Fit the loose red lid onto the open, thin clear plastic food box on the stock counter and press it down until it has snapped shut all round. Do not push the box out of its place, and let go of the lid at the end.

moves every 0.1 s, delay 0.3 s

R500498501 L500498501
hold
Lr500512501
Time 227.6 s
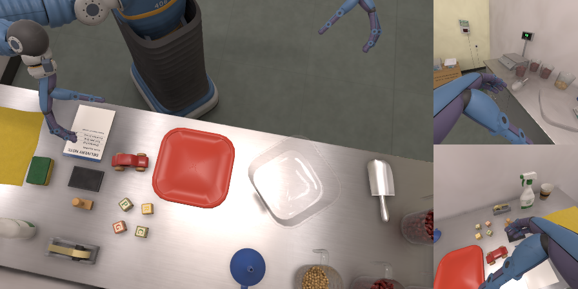C573 R411704330568568473435538434116t515473639i523611642m506611642r489611637e277692396 L594701391468567433409499542116t515527639i523389642m506389642r489389637e614758515

L500499502r499550491
Li501500500r500572464
Lr502559437
R499498502 Lr502527446
hold
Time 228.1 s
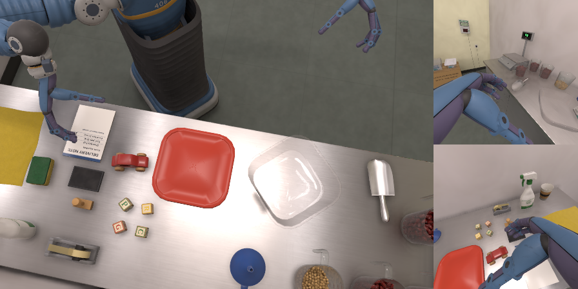C573 R411704330568568473435538434116t515473639i523611642m506611642r489611637e277692396 L594701391468567433409499542116t515527639i523389642m506389642r489426633e614758515

Lr501500492
hold
L496500499499502497500t500497501i500504500m500504500
L491501496497505493500t500493502i500507500m500507500
L484503491495508487500t500491502i500510500m500510500
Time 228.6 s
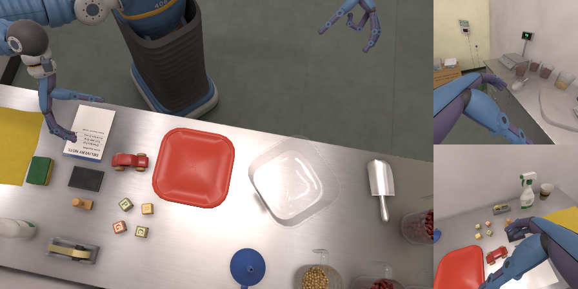C573 R411704330568568473435538434116t515473639i523611642m506611642r489611637e277692396 L594701391468567433409499542116t515527639i524389642m506389642r491469571e614758515

L478506487494512482500t500489502i500510500m500510500
L473508484493515478500t500491503i500510500m500511500
L472509484492515477500t500490502i500510500m500511500
L472508484492515477500t500489500i500511500m500511500
L472508484492516477500t500489499i500511500m500510500
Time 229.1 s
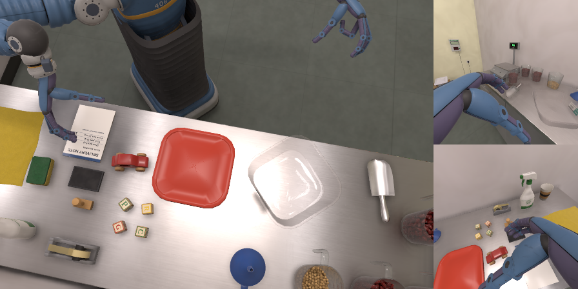C573 R411704330568568473435538434116t515473639i523611642m506611642r489611637e277692396 L587703387473568432416518552103t515518641i524400642m506400642r491469570e613761515

L472508484492516477500i500511500m500510500
L472508484493516477500t500499497i500510500m500510500e498508496
L472509483494516477500t500496498i500510500m500511500e498505495
L473508484494516477500t500494500i500510500m500511500e498504494
L473509484494516477500t500491501i500505500m500505500e498502492
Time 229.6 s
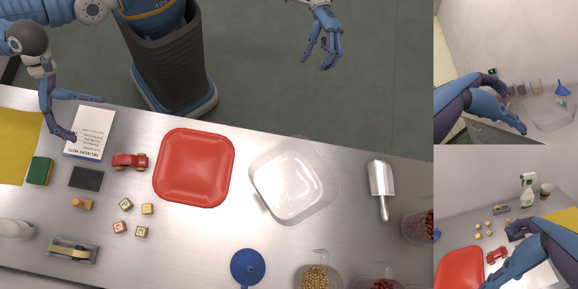C573 R411704330568568473435538434116t515473639i523611642m506611642r489611637e277692396 L571709376485569429455559567068t515503644i524420642m506419642r491469570e611768513

L473509484494515476500t500490501i500505500m500504500e499499490
L472508484495515476500t500490501
L472508484497515476500t500495500
L473508484498515476500t500499500
L473507484499515475500t500496500i499502499m500503499r500500499
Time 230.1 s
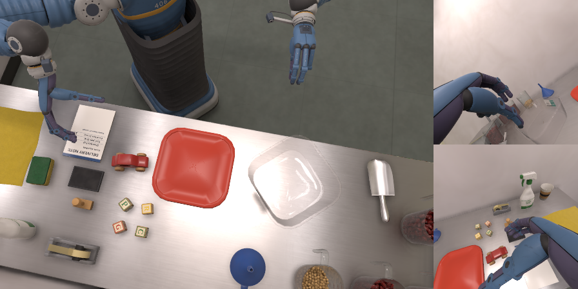C573 R410704330568568473435538434116t515473639i523611642m506611642r489611637e277692396 L558714367493567426501574567047t515493644i524430642m506430642r491469570e611768509

L473507484499515475500t499498500i499500500m501500500r499500500
L472506484500515475500t500497501i500501500m500501500r499500500
L472507484501515475500t499500500i501499501m500499501r500500501
L473506484502515475500
L473505484502514475500t500501499i500499500m500499500
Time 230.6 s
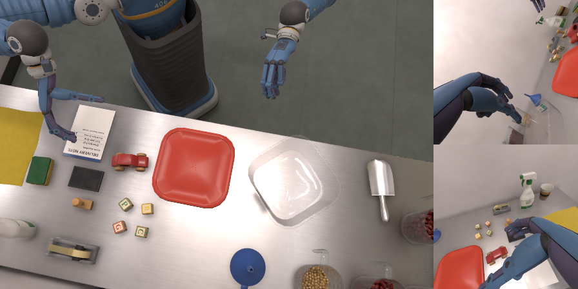C573 R410704330568568473435538434116t515473639i523611642m506611642r489611637e277692396 L542720356504565424557561556036t515485644i523433642m506433642r491469570e611760499

L472504484503514475500
L472505484504514475500
L473505483505514475500t500501500
L473506483506514475500
L472508484506514475500e480471460
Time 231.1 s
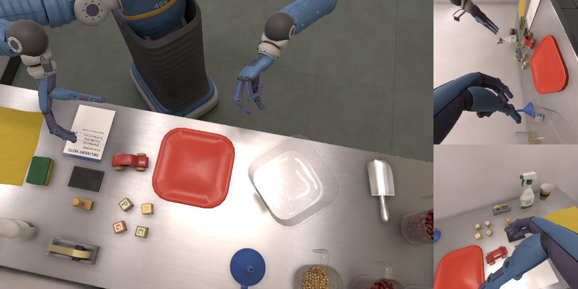C573 R410704330568568473435538434116t515473639i523611642m506611642r489611637e277692396 L527724346515564425590523537036t515484644i524432642m506432642r491469571e608748483

L472510484507513476500e478471461
L473512484508513476500
R501498502 L473514484509514476500
L472515483509513476500
L472515483509513476500
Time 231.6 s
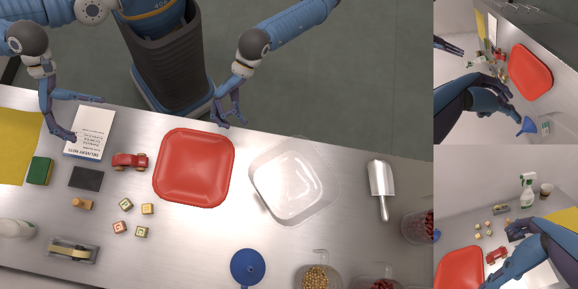C573 R410704330568568473435538434116t515473639i523611642m506611642r489611637e277691396 L513729336525563427596476512037t515485644i524432642m506432642r491469571e598733462

L472517484510513476500
L473518484510513477500e459476461
L473519484510513477500e457477463
L473519484510513476500
L473520485510512476500
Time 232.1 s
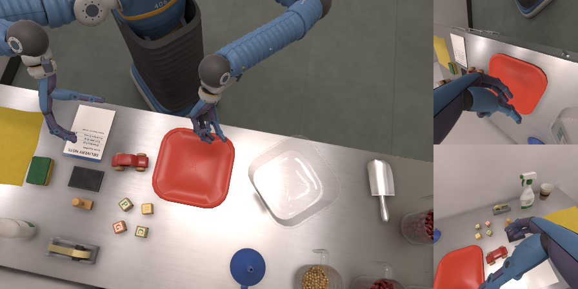C573 R411704330568568473435538434116t515473639i523611642m506611642r489611637e277691397 L499739326536563431575436481037t515485644i524432642m506432642r491469571e581719441

L477517487508510480500
L483512491506508486500
L491506496504505492500
hold
hold
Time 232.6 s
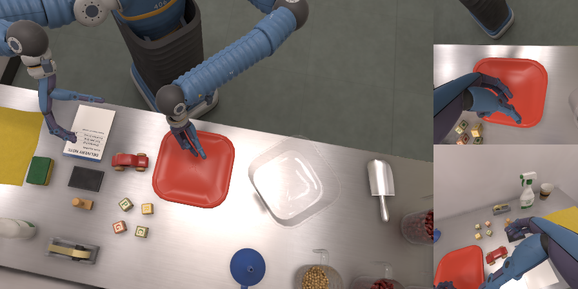C573 R410704330568568473435538434116t515473639i523611642m506611642r489611637e278690397 L486750317545558432537419455037t515485644i524432642m506432642r491469571e559709423

hold
hold
hold
L500498501
hold
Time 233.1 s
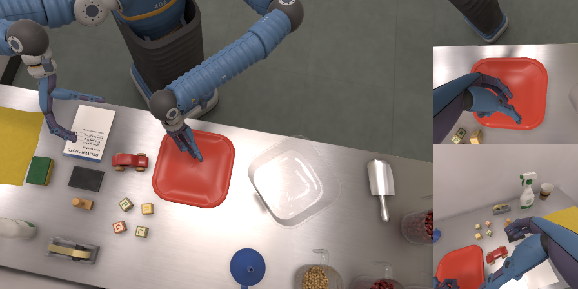C573 R411704330568568473435538434116t515473639i523611642m506611642r489611637e278690397 L484751317546558433532418452037t515485644i524432642m506432642r491469571e554708420

L501497502
R500498502 L501496502
hold
L500498502
hold
L500499501
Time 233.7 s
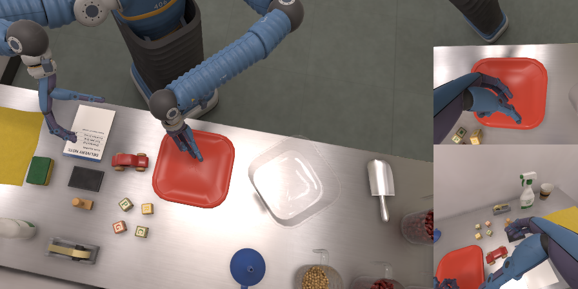C573 R410704330568568473435538434116t515473639i523611642m506611642r489611637e278690397 L484751317546558433533418452037t515485644i524432642m506432642r491469571e554708421

L502507501
L503516500
L504523499499501500500e500511497
L503524500
L503516505
L502509511
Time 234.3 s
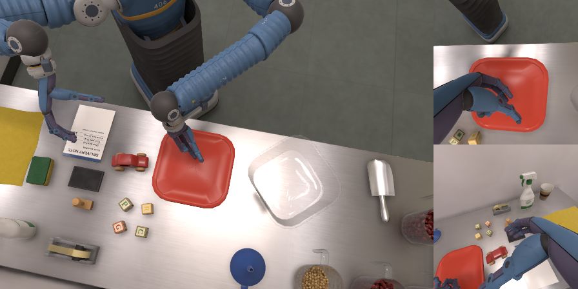C573 R410704330568568473435538434116t515473639i523611642m506611642r489611637e278691397 L485754316546558433533418452037t515485644i524432642m506432642r491469571e555710420

L504501519
L506500527
L507499531
L507499532m501496501
L506499532
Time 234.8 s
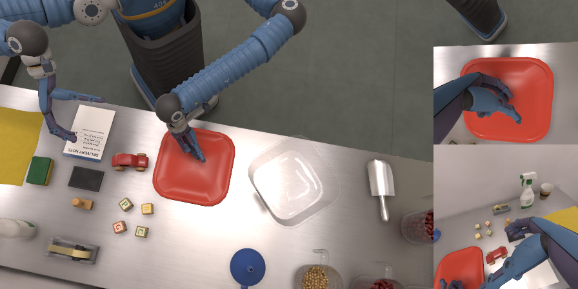C573 R410704330568568473435538434116t515473639i523611642m506611642r489611637e277690397 L486762320546557432532418453036t515485644i524432642m506435641r491469571e559713422

L506499531m501495502
L505498527m500494502e511497510
L505497522
L503490514m500494501
L501483506m500495501
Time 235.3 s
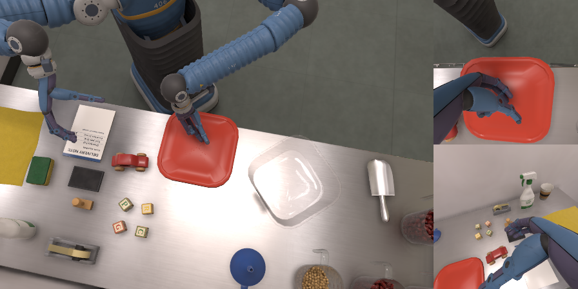C573 R410704330568568473435538434116t515473639i523611642m506611642r489611637e277690397 L489762336545557432532418453036t515485644i524432642m507435641r491469571e568713430

L498478504500500499500m500500499
L495478507m500503499
L487485517499500499500
L478494527498500499500m500502500
L471498535498500499500e490492494
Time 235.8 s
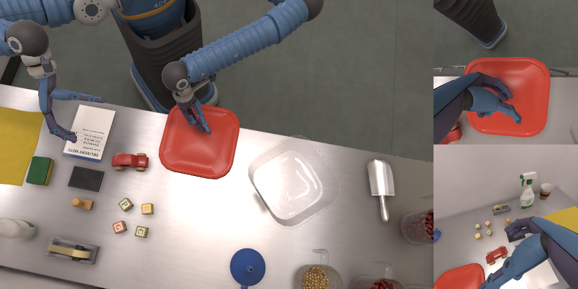C573 R410704330568568473435538434116t515473639i523611642m506611642r489611637e277690397 L490757342546557432532418453039t515485644i524432642m506429643r491469571e571709433

L467499540498500499500e487491492
L465500542498500499500e484491490
L464500542498500499500
L466501542498499498500
L468502540498499498500
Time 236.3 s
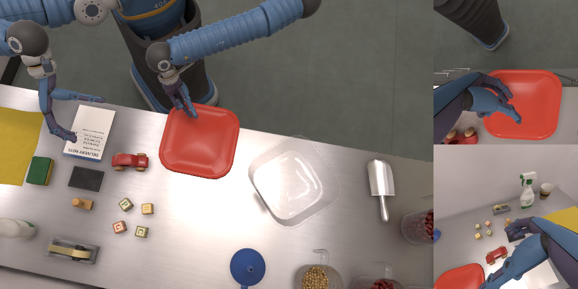C573 R410704330568568473435538434116t515473639i523611642m506611642r489611637e277691397 L478754357547554430530416455037t515485644i524432642m506432642r491469571e567704431

L475509530497500498500
L483518520495500497500
L493529508493500496500
L501537499492500495500
L504535496493500495500
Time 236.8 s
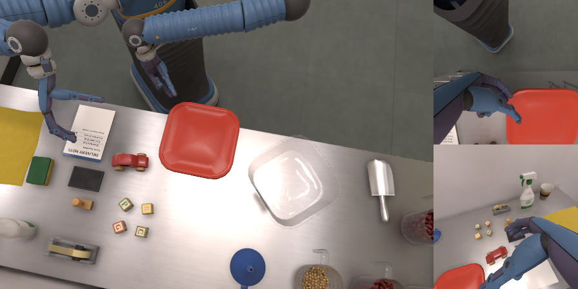C573 R410704330568568473435538434116t515473639i523611642m506611642r489611637e278690397 L460756376549549428527413460037t515485644i524432642m506432642r491469571e557699425

L503525497494500496500
L502513499
hold
R501498502
hold
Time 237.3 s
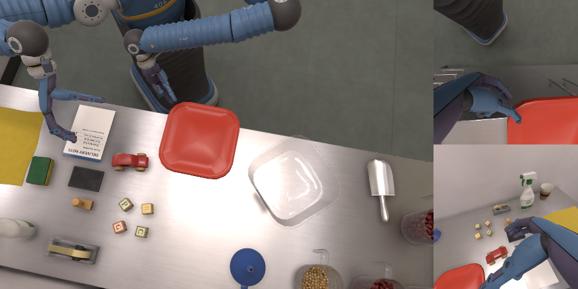C573 R410704330568568473435538434116t515473639i523611642m506611642r489611637e278690397 L459772376553535422519406471037t515485644i524432642m506432642r491469571e551704420

hold
hold
L504499494t500497500i500503500m500503500
L508499486500501500500t500495500i500505500m500505500
L510499483t500495500i500505500m500505500e507499504
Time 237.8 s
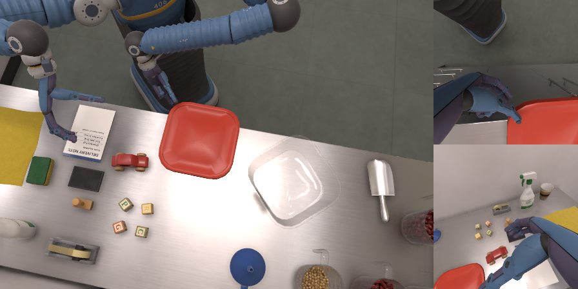C573 R411704330568568473435538434116t515473639i523611642m506611642r489611637e278690397 L460773376553534422519406472037t515485644i524432642m506432642r491469571e551705419

L510498485t500495500i500505500m500505500e505500503
L506498491t500495500i500505500m500505500e503501501
Lt500495500i500505500m500505500e499501499
Lt500495500i500505500m500505500
Lt499500500i500505500m500505500
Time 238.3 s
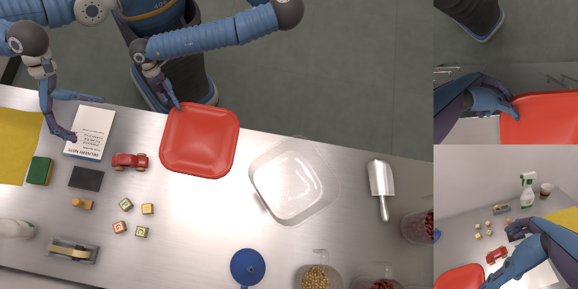C573 R411704330568568473435538434116t515473639i523611642m506611642r489611637e278690397 L464773369552534422519406471024t515478644i524439642m506439642r491469571e554705421

Lt500501500i500505500m500505500
Li500505500m500505500
Li500505500m500505500
Li500505500m500505500
Li500505500m500505500
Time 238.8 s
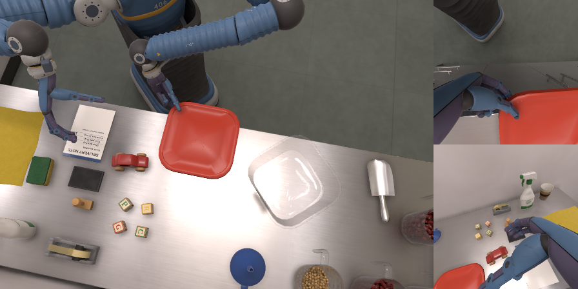C573 R411704330568568473435538434116t515473639i523611642m506611642r489611637e278691397 L464773368552534422519406471013t515476644i524447642m506447642r491469571e554704421

Lt500495500i499501499m500501499r500500499
Lt500489500i499502498m500502497r500500496
L501498501t501483500i498505497m499504496
Li498506497m499506497r500500496
Lt501487499i498509497m499508497r500499496
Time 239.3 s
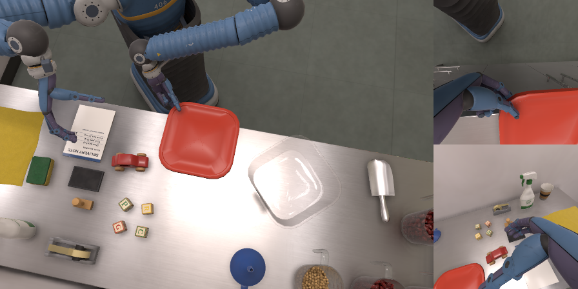C573 R410704330568568473435538434116t515473639i523611642m506611642r489611637e278691397 L464773368552534422519406471006t515474644i523453642m506453642r491469570e554705421

hold
Lr500499497
L500497502t501486499r500499497
L500490502
L500482501i498507496r500499497
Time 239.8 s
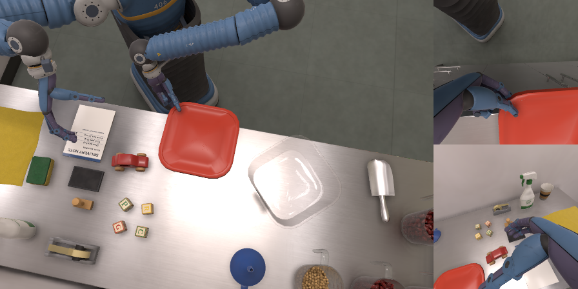C573 R411704330568568473435538434116t515473639i523611642m506611642r489611637e278691397 L464773368552534422519406471002t514471645i523453642m506453642r491468564e554705421

L500469501
L500460502r500499498
L500455501r500498498
L501456501
L501465501
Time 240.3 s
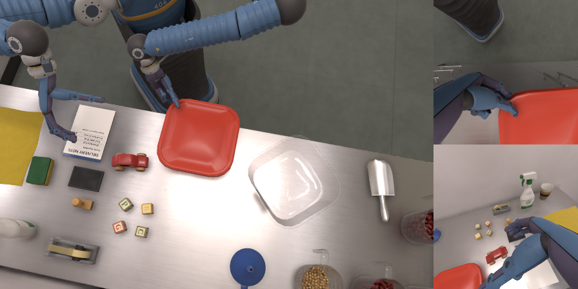C573 R411704330568568473435538434116t515473639i523611642m506611642r489611637e278691397 L464764368552534422519406471002t514471645i523453642m506453642r491466559e554701423

L501476501
L500487501
hold
hold
hold
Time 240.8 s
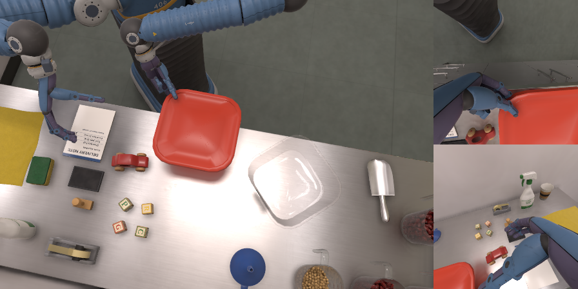C573 R411704330568568473435538434116t515473639i523611642m506611642r489611637e278691397 L464747368552535422519406471002t514471645i523453642m506453642r491464558e555692428

L506498495499498500500
L513497485499494500500
L522497474500490500500e500501499
L528496465500488499500
L531496461500486499500
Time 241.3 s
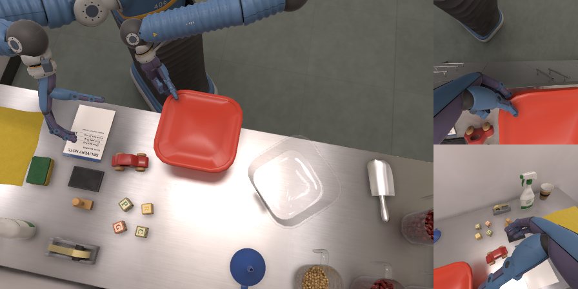C573 R410704330568568473435538434116t515473639i523611642m506611642r489611637e278691397 L465746367553534422519406472002t514471645i523453642m506453642r491464558e555691428

L531498460500486500500
L532496459500486500500i498507497m500506497
L533496460500486499500e492506492
L533498460500485499500e488505490
L532499460500485500500e486507488
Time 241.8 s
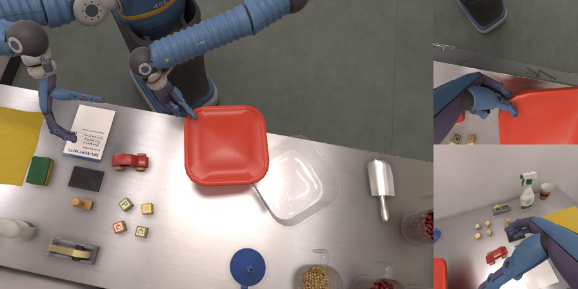C573 R411704330568568473435538434116t515473639i523611642m506611642r489611637e278690397 L482745347571535439526406477002t514471645i523453642m506453642r491464558e556693427

L532501459499486500500e484509486
L533502459499486499500
L533504460500486499500
L530506462500487499500
L524506471499490499500
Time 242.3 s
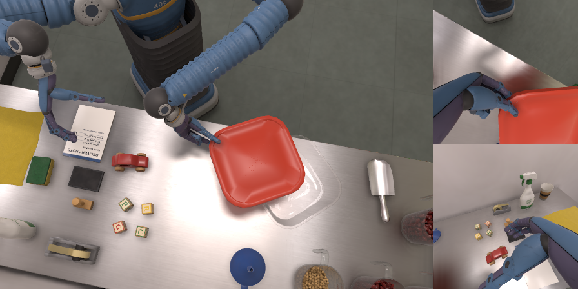C573 R410704330568568473435538434116t515473639i523611642m506611642r489611637e278690397 L501746325585535461531406484002t514471645i523453642m506453642r491464558e551696423

L516504481499494499500
L508501492e489503493
L502499499
L500498502500500500500
hold
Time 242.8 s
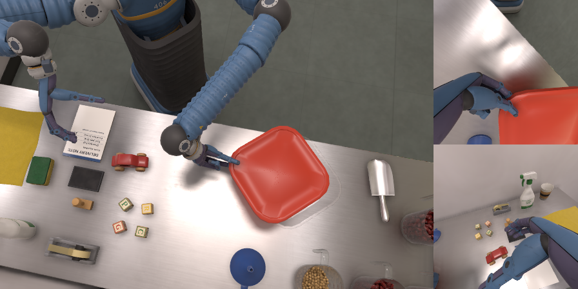C573 R411704330568568473435538434116t515473639i523611642m506611642r489611637e278690397 L514749310591534478532406489002t514471645i523453642m506453642r491464558e543702416

hold
L500498501
L501498501
L507500500e500515495
L513504498500500499500e503523494
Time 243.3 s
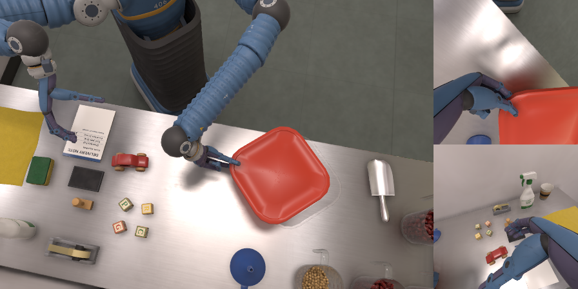C573 R411704330568568473435538434116t515473639i523611642m506611642r489611637e278690397 L514750310591534478533406489002t514471645i523453642m506453642r491464558e542702415

L518509495500500498500e503521496
L519507495e502511498
L512513498500501499500t500487499m500505498e500511497
L505507499
L501505501
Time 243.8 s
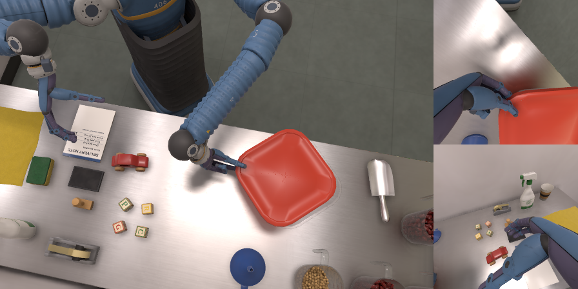C573 R411704330568568473435538434116t515473639i523611642m506611642r489611637e278690397 L520752308592533478531406489002t514471645i523453642m506453642r491464558e544707415

hold
hold
hold
Lt500493500i499504499m500503499
Lt500499500i500501500m500501500
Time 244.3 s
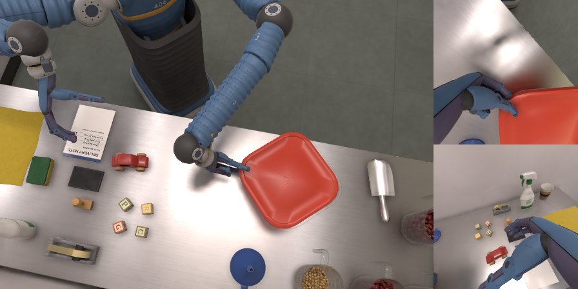C573 R410704330568568473435538434116t515473639i523611642m506611642r489611637e278690397 L522756307592532478531405489002t514470645i523453642m506453642r491464558e546710415

Lt500501500i500499500m500499500
hold
Lt500501500i500499499m500499499
Lt500501500i500499499m500499499
Lt500505501i500494500m500494500r500500501
Lt500509500i500489500m500489500r500502506
Lt500507499i500491500r500504508
Lt501502499r500504508
L498497503t501498500r500502506
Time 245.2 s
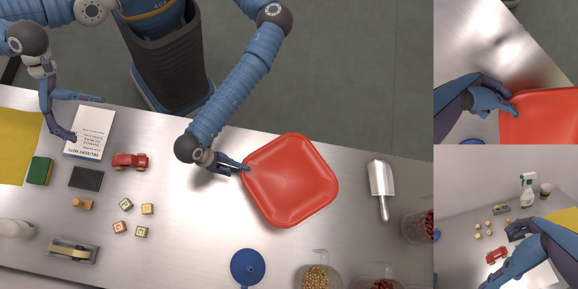C573 R411704330568568473435538434116t515473639i523611642m506611642r489611637e278690397 L522756307592532478531405489009t514474645i523449642m506450642r491464558e546710415

L493495505499500500500t500498500r500500504
L488495506498500500500t500498500r500500503
L485495507497500501500
L487493506
L494489504
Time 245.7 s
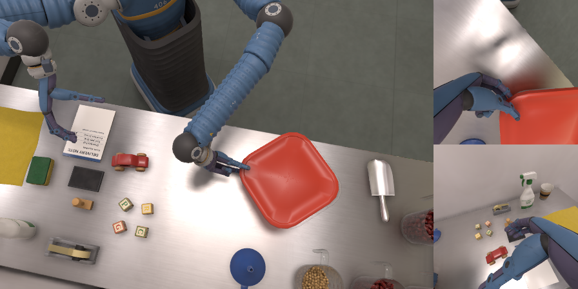C573 R411704330568568473435538434116t515473639i523611642m506611642r489611637e278690397 L521756307592532477531405489023t515479644i523440642m507440642r491469569e546710415

L499488502
hold
hold
hold
L503498500
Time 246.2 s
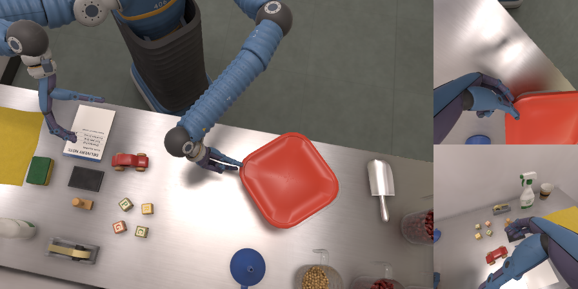C573 R410704330568568473435538434116t515473639i523611642m506611642r489611637e278690397 L516753309592532477531405491022t515477644i523440642m507440642r491469570e545708415

L507499499
L508499499
L507498499
L507498500
L506498500
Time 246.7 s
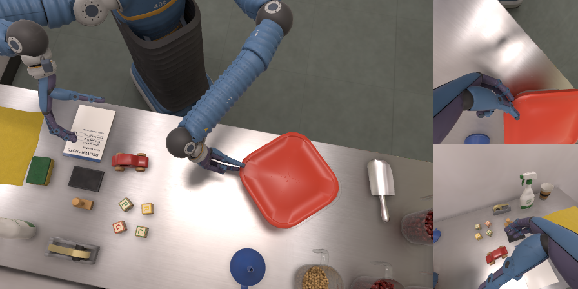C573 R410704330568568473435538434116t515473639i523611642m506611642r489611637e278690397 L518752308592533477531405491022t515477644i523440642m506440642r491469570e545708415

L504498501
hold
hold
hold
L502498501
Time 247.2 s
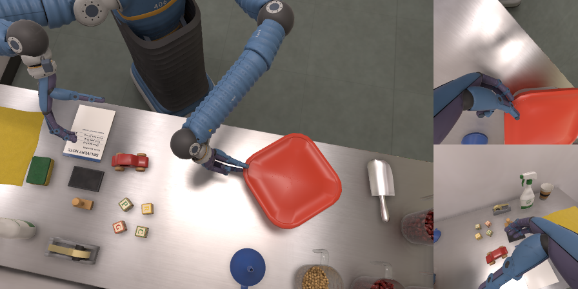C573 R411704330568568473435538434116t515473639i523611642m506611642r489611637e278690397 L520752308592533477531405491022t515477644i523440642m506440642r491469570e546709416

L504498501
L505498501
L504498501
hold
L501498501
hold
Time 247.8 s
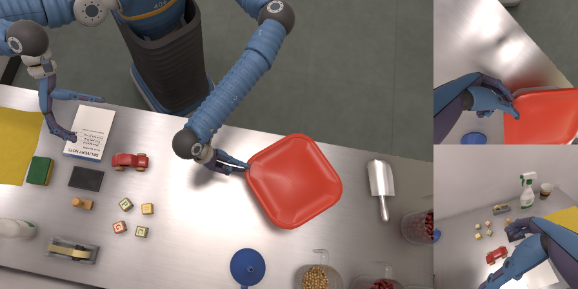C573 R411704330568568473435538434116t515473639i523611642m506611642r489611637e278690397 L522752307592533477531405491022t515477644i523440642m506440642r491469570e547709416

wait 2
L494498503t500497500i500502500m500503500
L489495505t500495499i500504500m500505500
L491485504500500503500e492494497
L498474502501500506500t500495499i500504500m500505500
L507472501501500508500t500495499i500504500m500505500
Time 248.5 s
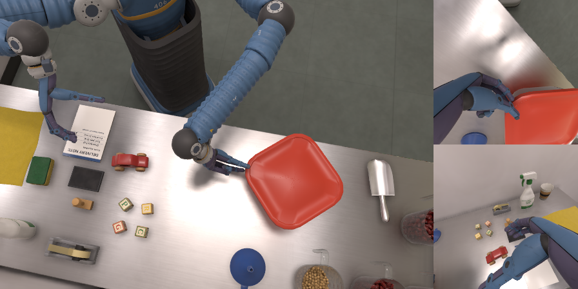C573 R411704330568568473435538434116t515473639i523611642m506611642r489611637e278690397 L521752307592533477531405491021t515477644i523441642m506441642r491469570e547709416

L516479499502501508500t500495499i500504500m500505500
L531488495502500506500t500495499i500504500m500505500
L542496492501500505500i500504500m500505500
L550500491501500505500i500504500m500504500
L554499490501500506500i500505500e509507503
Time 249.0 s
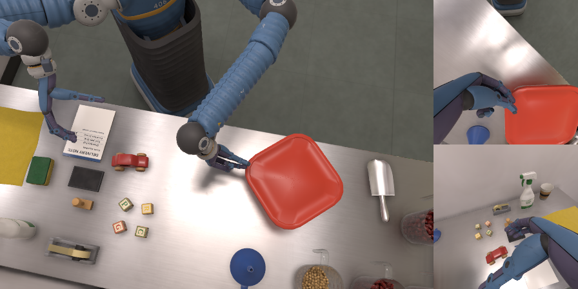C573 R411704330568568473435538434116t515473639i523611642m506611642r489611637e278690397 L523742307587543477542410489000t515464643i524448642m506450642r491469570e548705418

L554499490501500506500t499499500i500501500m500501499e506507501
L553500491501500505500t500495500i499501499m500503499r500499498e504508500
L548502491501501504500i499501499r500500496e500509497
L541504493501501504500r500500496e498509496
L525510496r500499496
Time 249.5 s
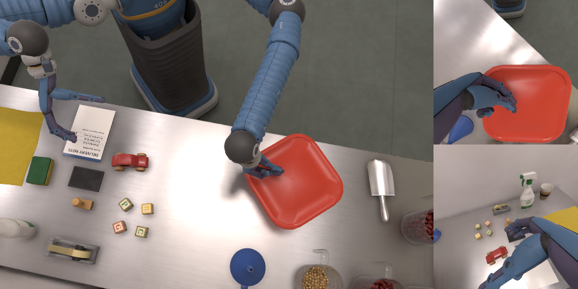C573 R411704330568568473435538434116t515473639i523611642m506611642r489611637e277690397 L551743301582553479551415487000t515463643i524452642m507453642r491469570e555708421

L511513499
L502514502r500499498
L501511502
L501512502t500495499
L501516501
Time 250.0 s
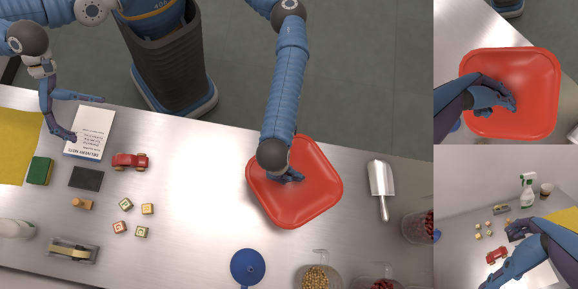C573 R411704330568568473435538434116t515473639i523611642m506611642r489611637e277691397 L565748298579557479555418485000t515462643i523451642m507453643r491467565e557712421

L502519500m500497500
L503521500m500494501
L504520500t499494499
Lm500489503
L505519499t499494499
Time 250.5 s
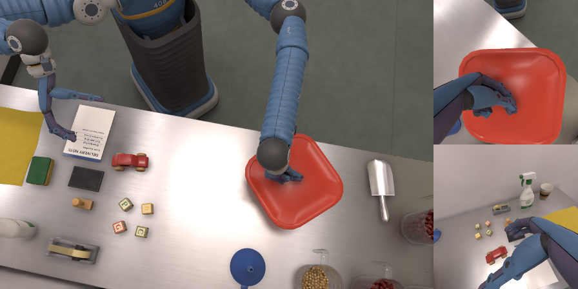C573 R410704331568568473435538434116t515473639i523611642m506611642r489611637e278690397 L564751299577560478558420486000t517464643i523453642m506465639r491467564e558715421

L505518499500499494500i501497501
hold
Lt499494499i502496501
L505517499t499495499
L505510499i502495501
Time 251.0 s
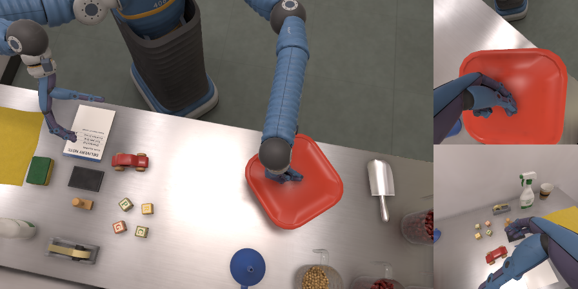C573 R410704330568568473435538434116t515473639i523611642m506611642r489611637e278690396 L564751299576562478560421485000t516465644i522455641m505468637r491467564e558716421

L504501499t499495498m500487505
L504486499t498496498e492489498
L503472500t498500499e489483497
L500467502t498505499i500501500r500500502e489483497
L498472504m500496502r500501504e490487498
L499486503r500501504
Lr500501503
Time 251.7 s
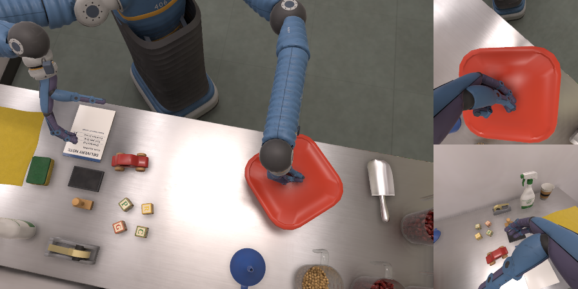C573 R411705329568568473435538434116t515473639i523611642m506611642r489611637e278691397 L566748298577560479558420485000t517458643i525449643m505459640r491467564e557712421

Li499502499
L501500501r500500501
Lm499496502r500500501
hold
L499499503i499503499
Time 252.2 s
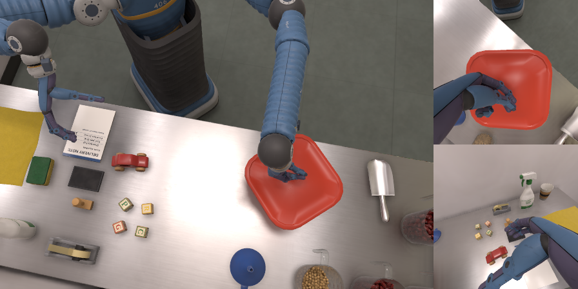C573 R410704330568568473435538434116t515473639i523611642m506611642r489611637e277691397 L565739298579557479555418486000t517459643i525449643m505458640r491468568e555708421

Lt498505499
Lt498504499r500500499
hold
L500499502t499504499
hold
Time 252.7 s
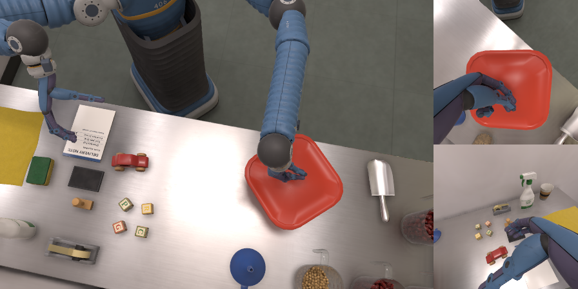C573 R410704330568568473435538434116t515473639i523611642m506611642r489611637e277691397 L565739299579557479555418486000t516459643i525449643m504457641r491468570e556708421

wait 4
L489499504499500498500t499506499
L477499507499500496500t498511500i500498500m500493502r500500501
L462498510498500493500t498518501i500492500m500486502
L450498513498500491500t498520501i500490500m500487501r500500502
L444499514498500491500t499514500m501490500e485492493
L444499514497500491500
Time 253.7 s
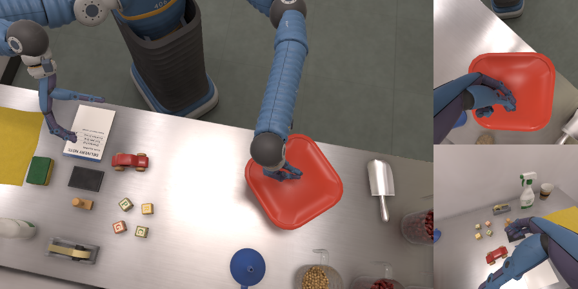C573 R411704330568568473435538434116t515473639i523611642m506611642r489611637e277691397 L562740299580555479554417486000t516459643i525449643m504456641r491468569e556707422

L444499514497500491500t500503500i499500500m501498500
L446499513498499491500t500502500
L455505511498499492500
L468513509499500494500
L484524505499500497500
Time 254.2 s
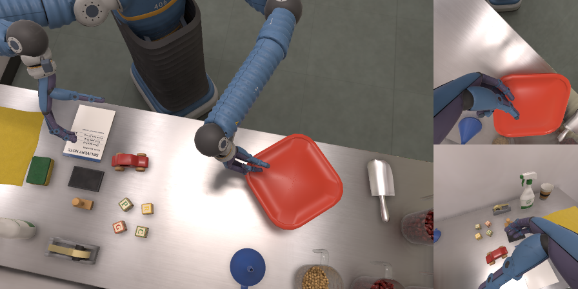C573 R410704330568568473435538434116t515473639i523611642m506611642r489611637e278691397 L532739306589538476537408491022t515477644i524439643m505439643r491468571e551703420

L497533502t500499500m501501500e496516493
L505532500500500500500
L510524499
L513513499
L514503498
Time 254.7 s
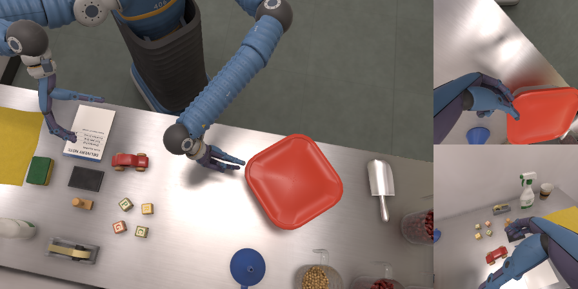C573 R410704330568568473435538434116t515473639i523611642m506611642r489611637e278690397 L517749309593529476528404493023t514478644i524440643m506440643r491468571e545706416

L510498499
hold
hold
hold
L500493501
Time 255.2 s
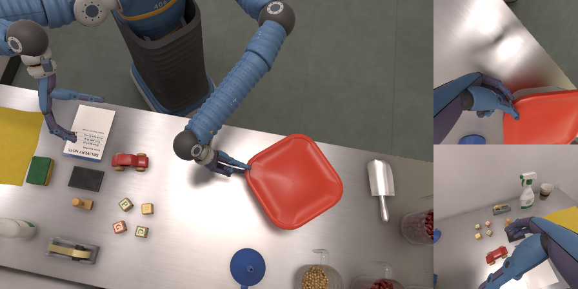C573 R410704330568568473435538434116t515473639i523611642m506611642r489611637e278690397 L523756307593529476528404493022t515477644i524440643m506440643r491468571e548710416

L500488501
L501485502
L501486502
L500490501
Li500501499
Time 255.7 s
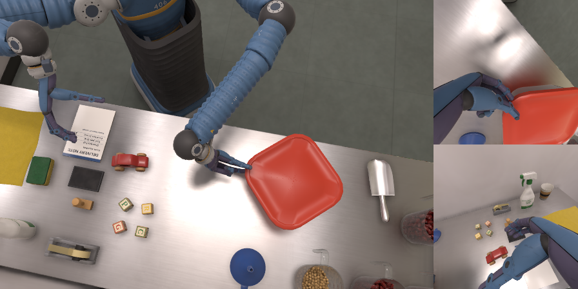C573 R411704330568568473435538434116t515473639i523611642m506611642r489611637e278690397 L523753307592529476528404493022t515477644i524440643m506440643r491468571e547709416

hold
hold
L501498502
Li500501500
hold
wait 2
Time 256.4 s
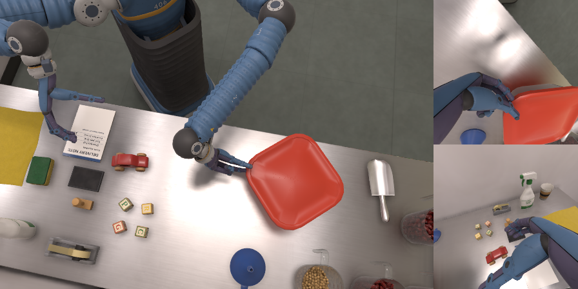C573 R411704330568568473435538434116t515473639i523611642m506611642r489611637e278690397 L523750307592529476528404493022t515477644i524440642m506440643r491468571e547707417

hold
L501498501
Li500502499
hold
Li500502500
hold
L500499501t500502500i500499500m500498499
L500503502t500505500i500494500m500495499
L499506502t500508500i500489500m500490499
L494506503t500510499i500488500m500487499
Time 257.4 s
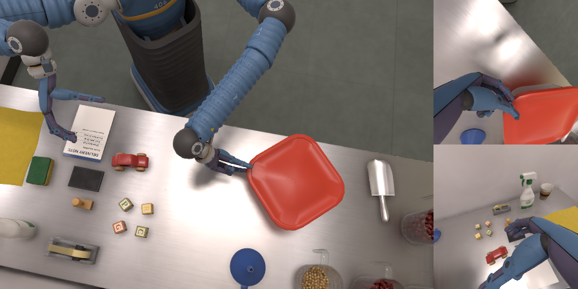C573 R411704330568568473435538434116t515473639i523611642m506611642r489611637e278690397 L523750307592529476528404493021t515477644i524441642m506440643r491468571e547707417

L488504505t500511499i500489500m500489500
L479500508500499501500t500512499i500490500m500491500
L474494509501499502500t500510499i500493500e485498493
L477482507502500506500
L484468506502500511500
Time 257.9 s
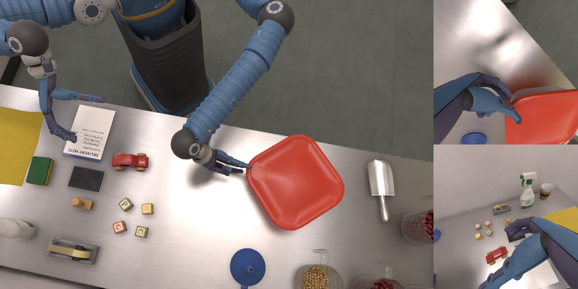C573 R411704330568568473435538434116t515473639i523611642m506611642r489611637e278690397 L521753308592529476528404493046t515487644i524427642m506425641r491468571e547709416

L490460505503500515500
L492455504504500516500e492482501
L493461503504500514500e489476502
L495471503503500510500e490484500
L498485502e492495497
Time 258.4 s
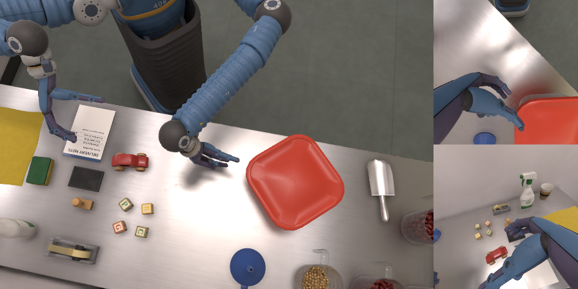C573 R410704330568568473435538434116t515473639i523611642m506611642r489611637e278690397 L510745310588541477540409490062t515497643i524420642m506420642r491468571e544705415

hold
hold
L501498502
hold
hold
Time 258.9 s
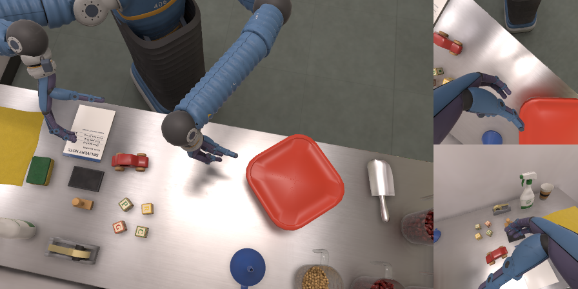C573 R410704330568568473435538434116t515473639i523611642m506611642r489611637e278690397 L507732311579557480556418485062t515497643i524420642m506420642r491468571e542698417

hold
hold
hold
hold
hold
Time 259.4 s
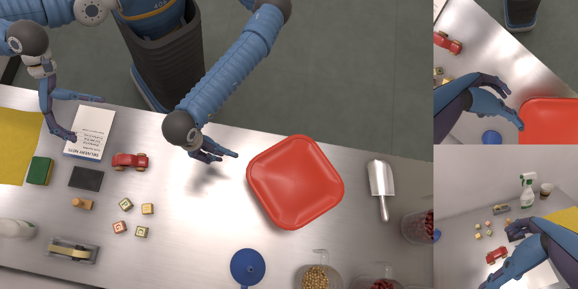C573 R411704330568568473435538434116t515473639i523611642m506611642r489611637e278690397 L507732311579557480555418485062t515497643i524420642m506420642r491468571e542697417

hold
hold
hold
hold
hold
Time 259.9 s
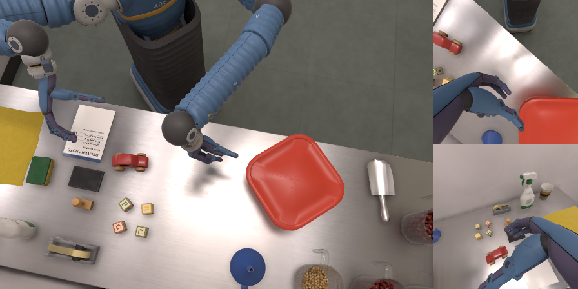C573 R411704330568568473435538434116t515473639i523611642m506611642r489611637e278690397 L507732311579557480555418485062t515497643i524420642m506420642r491468571e542697417

done
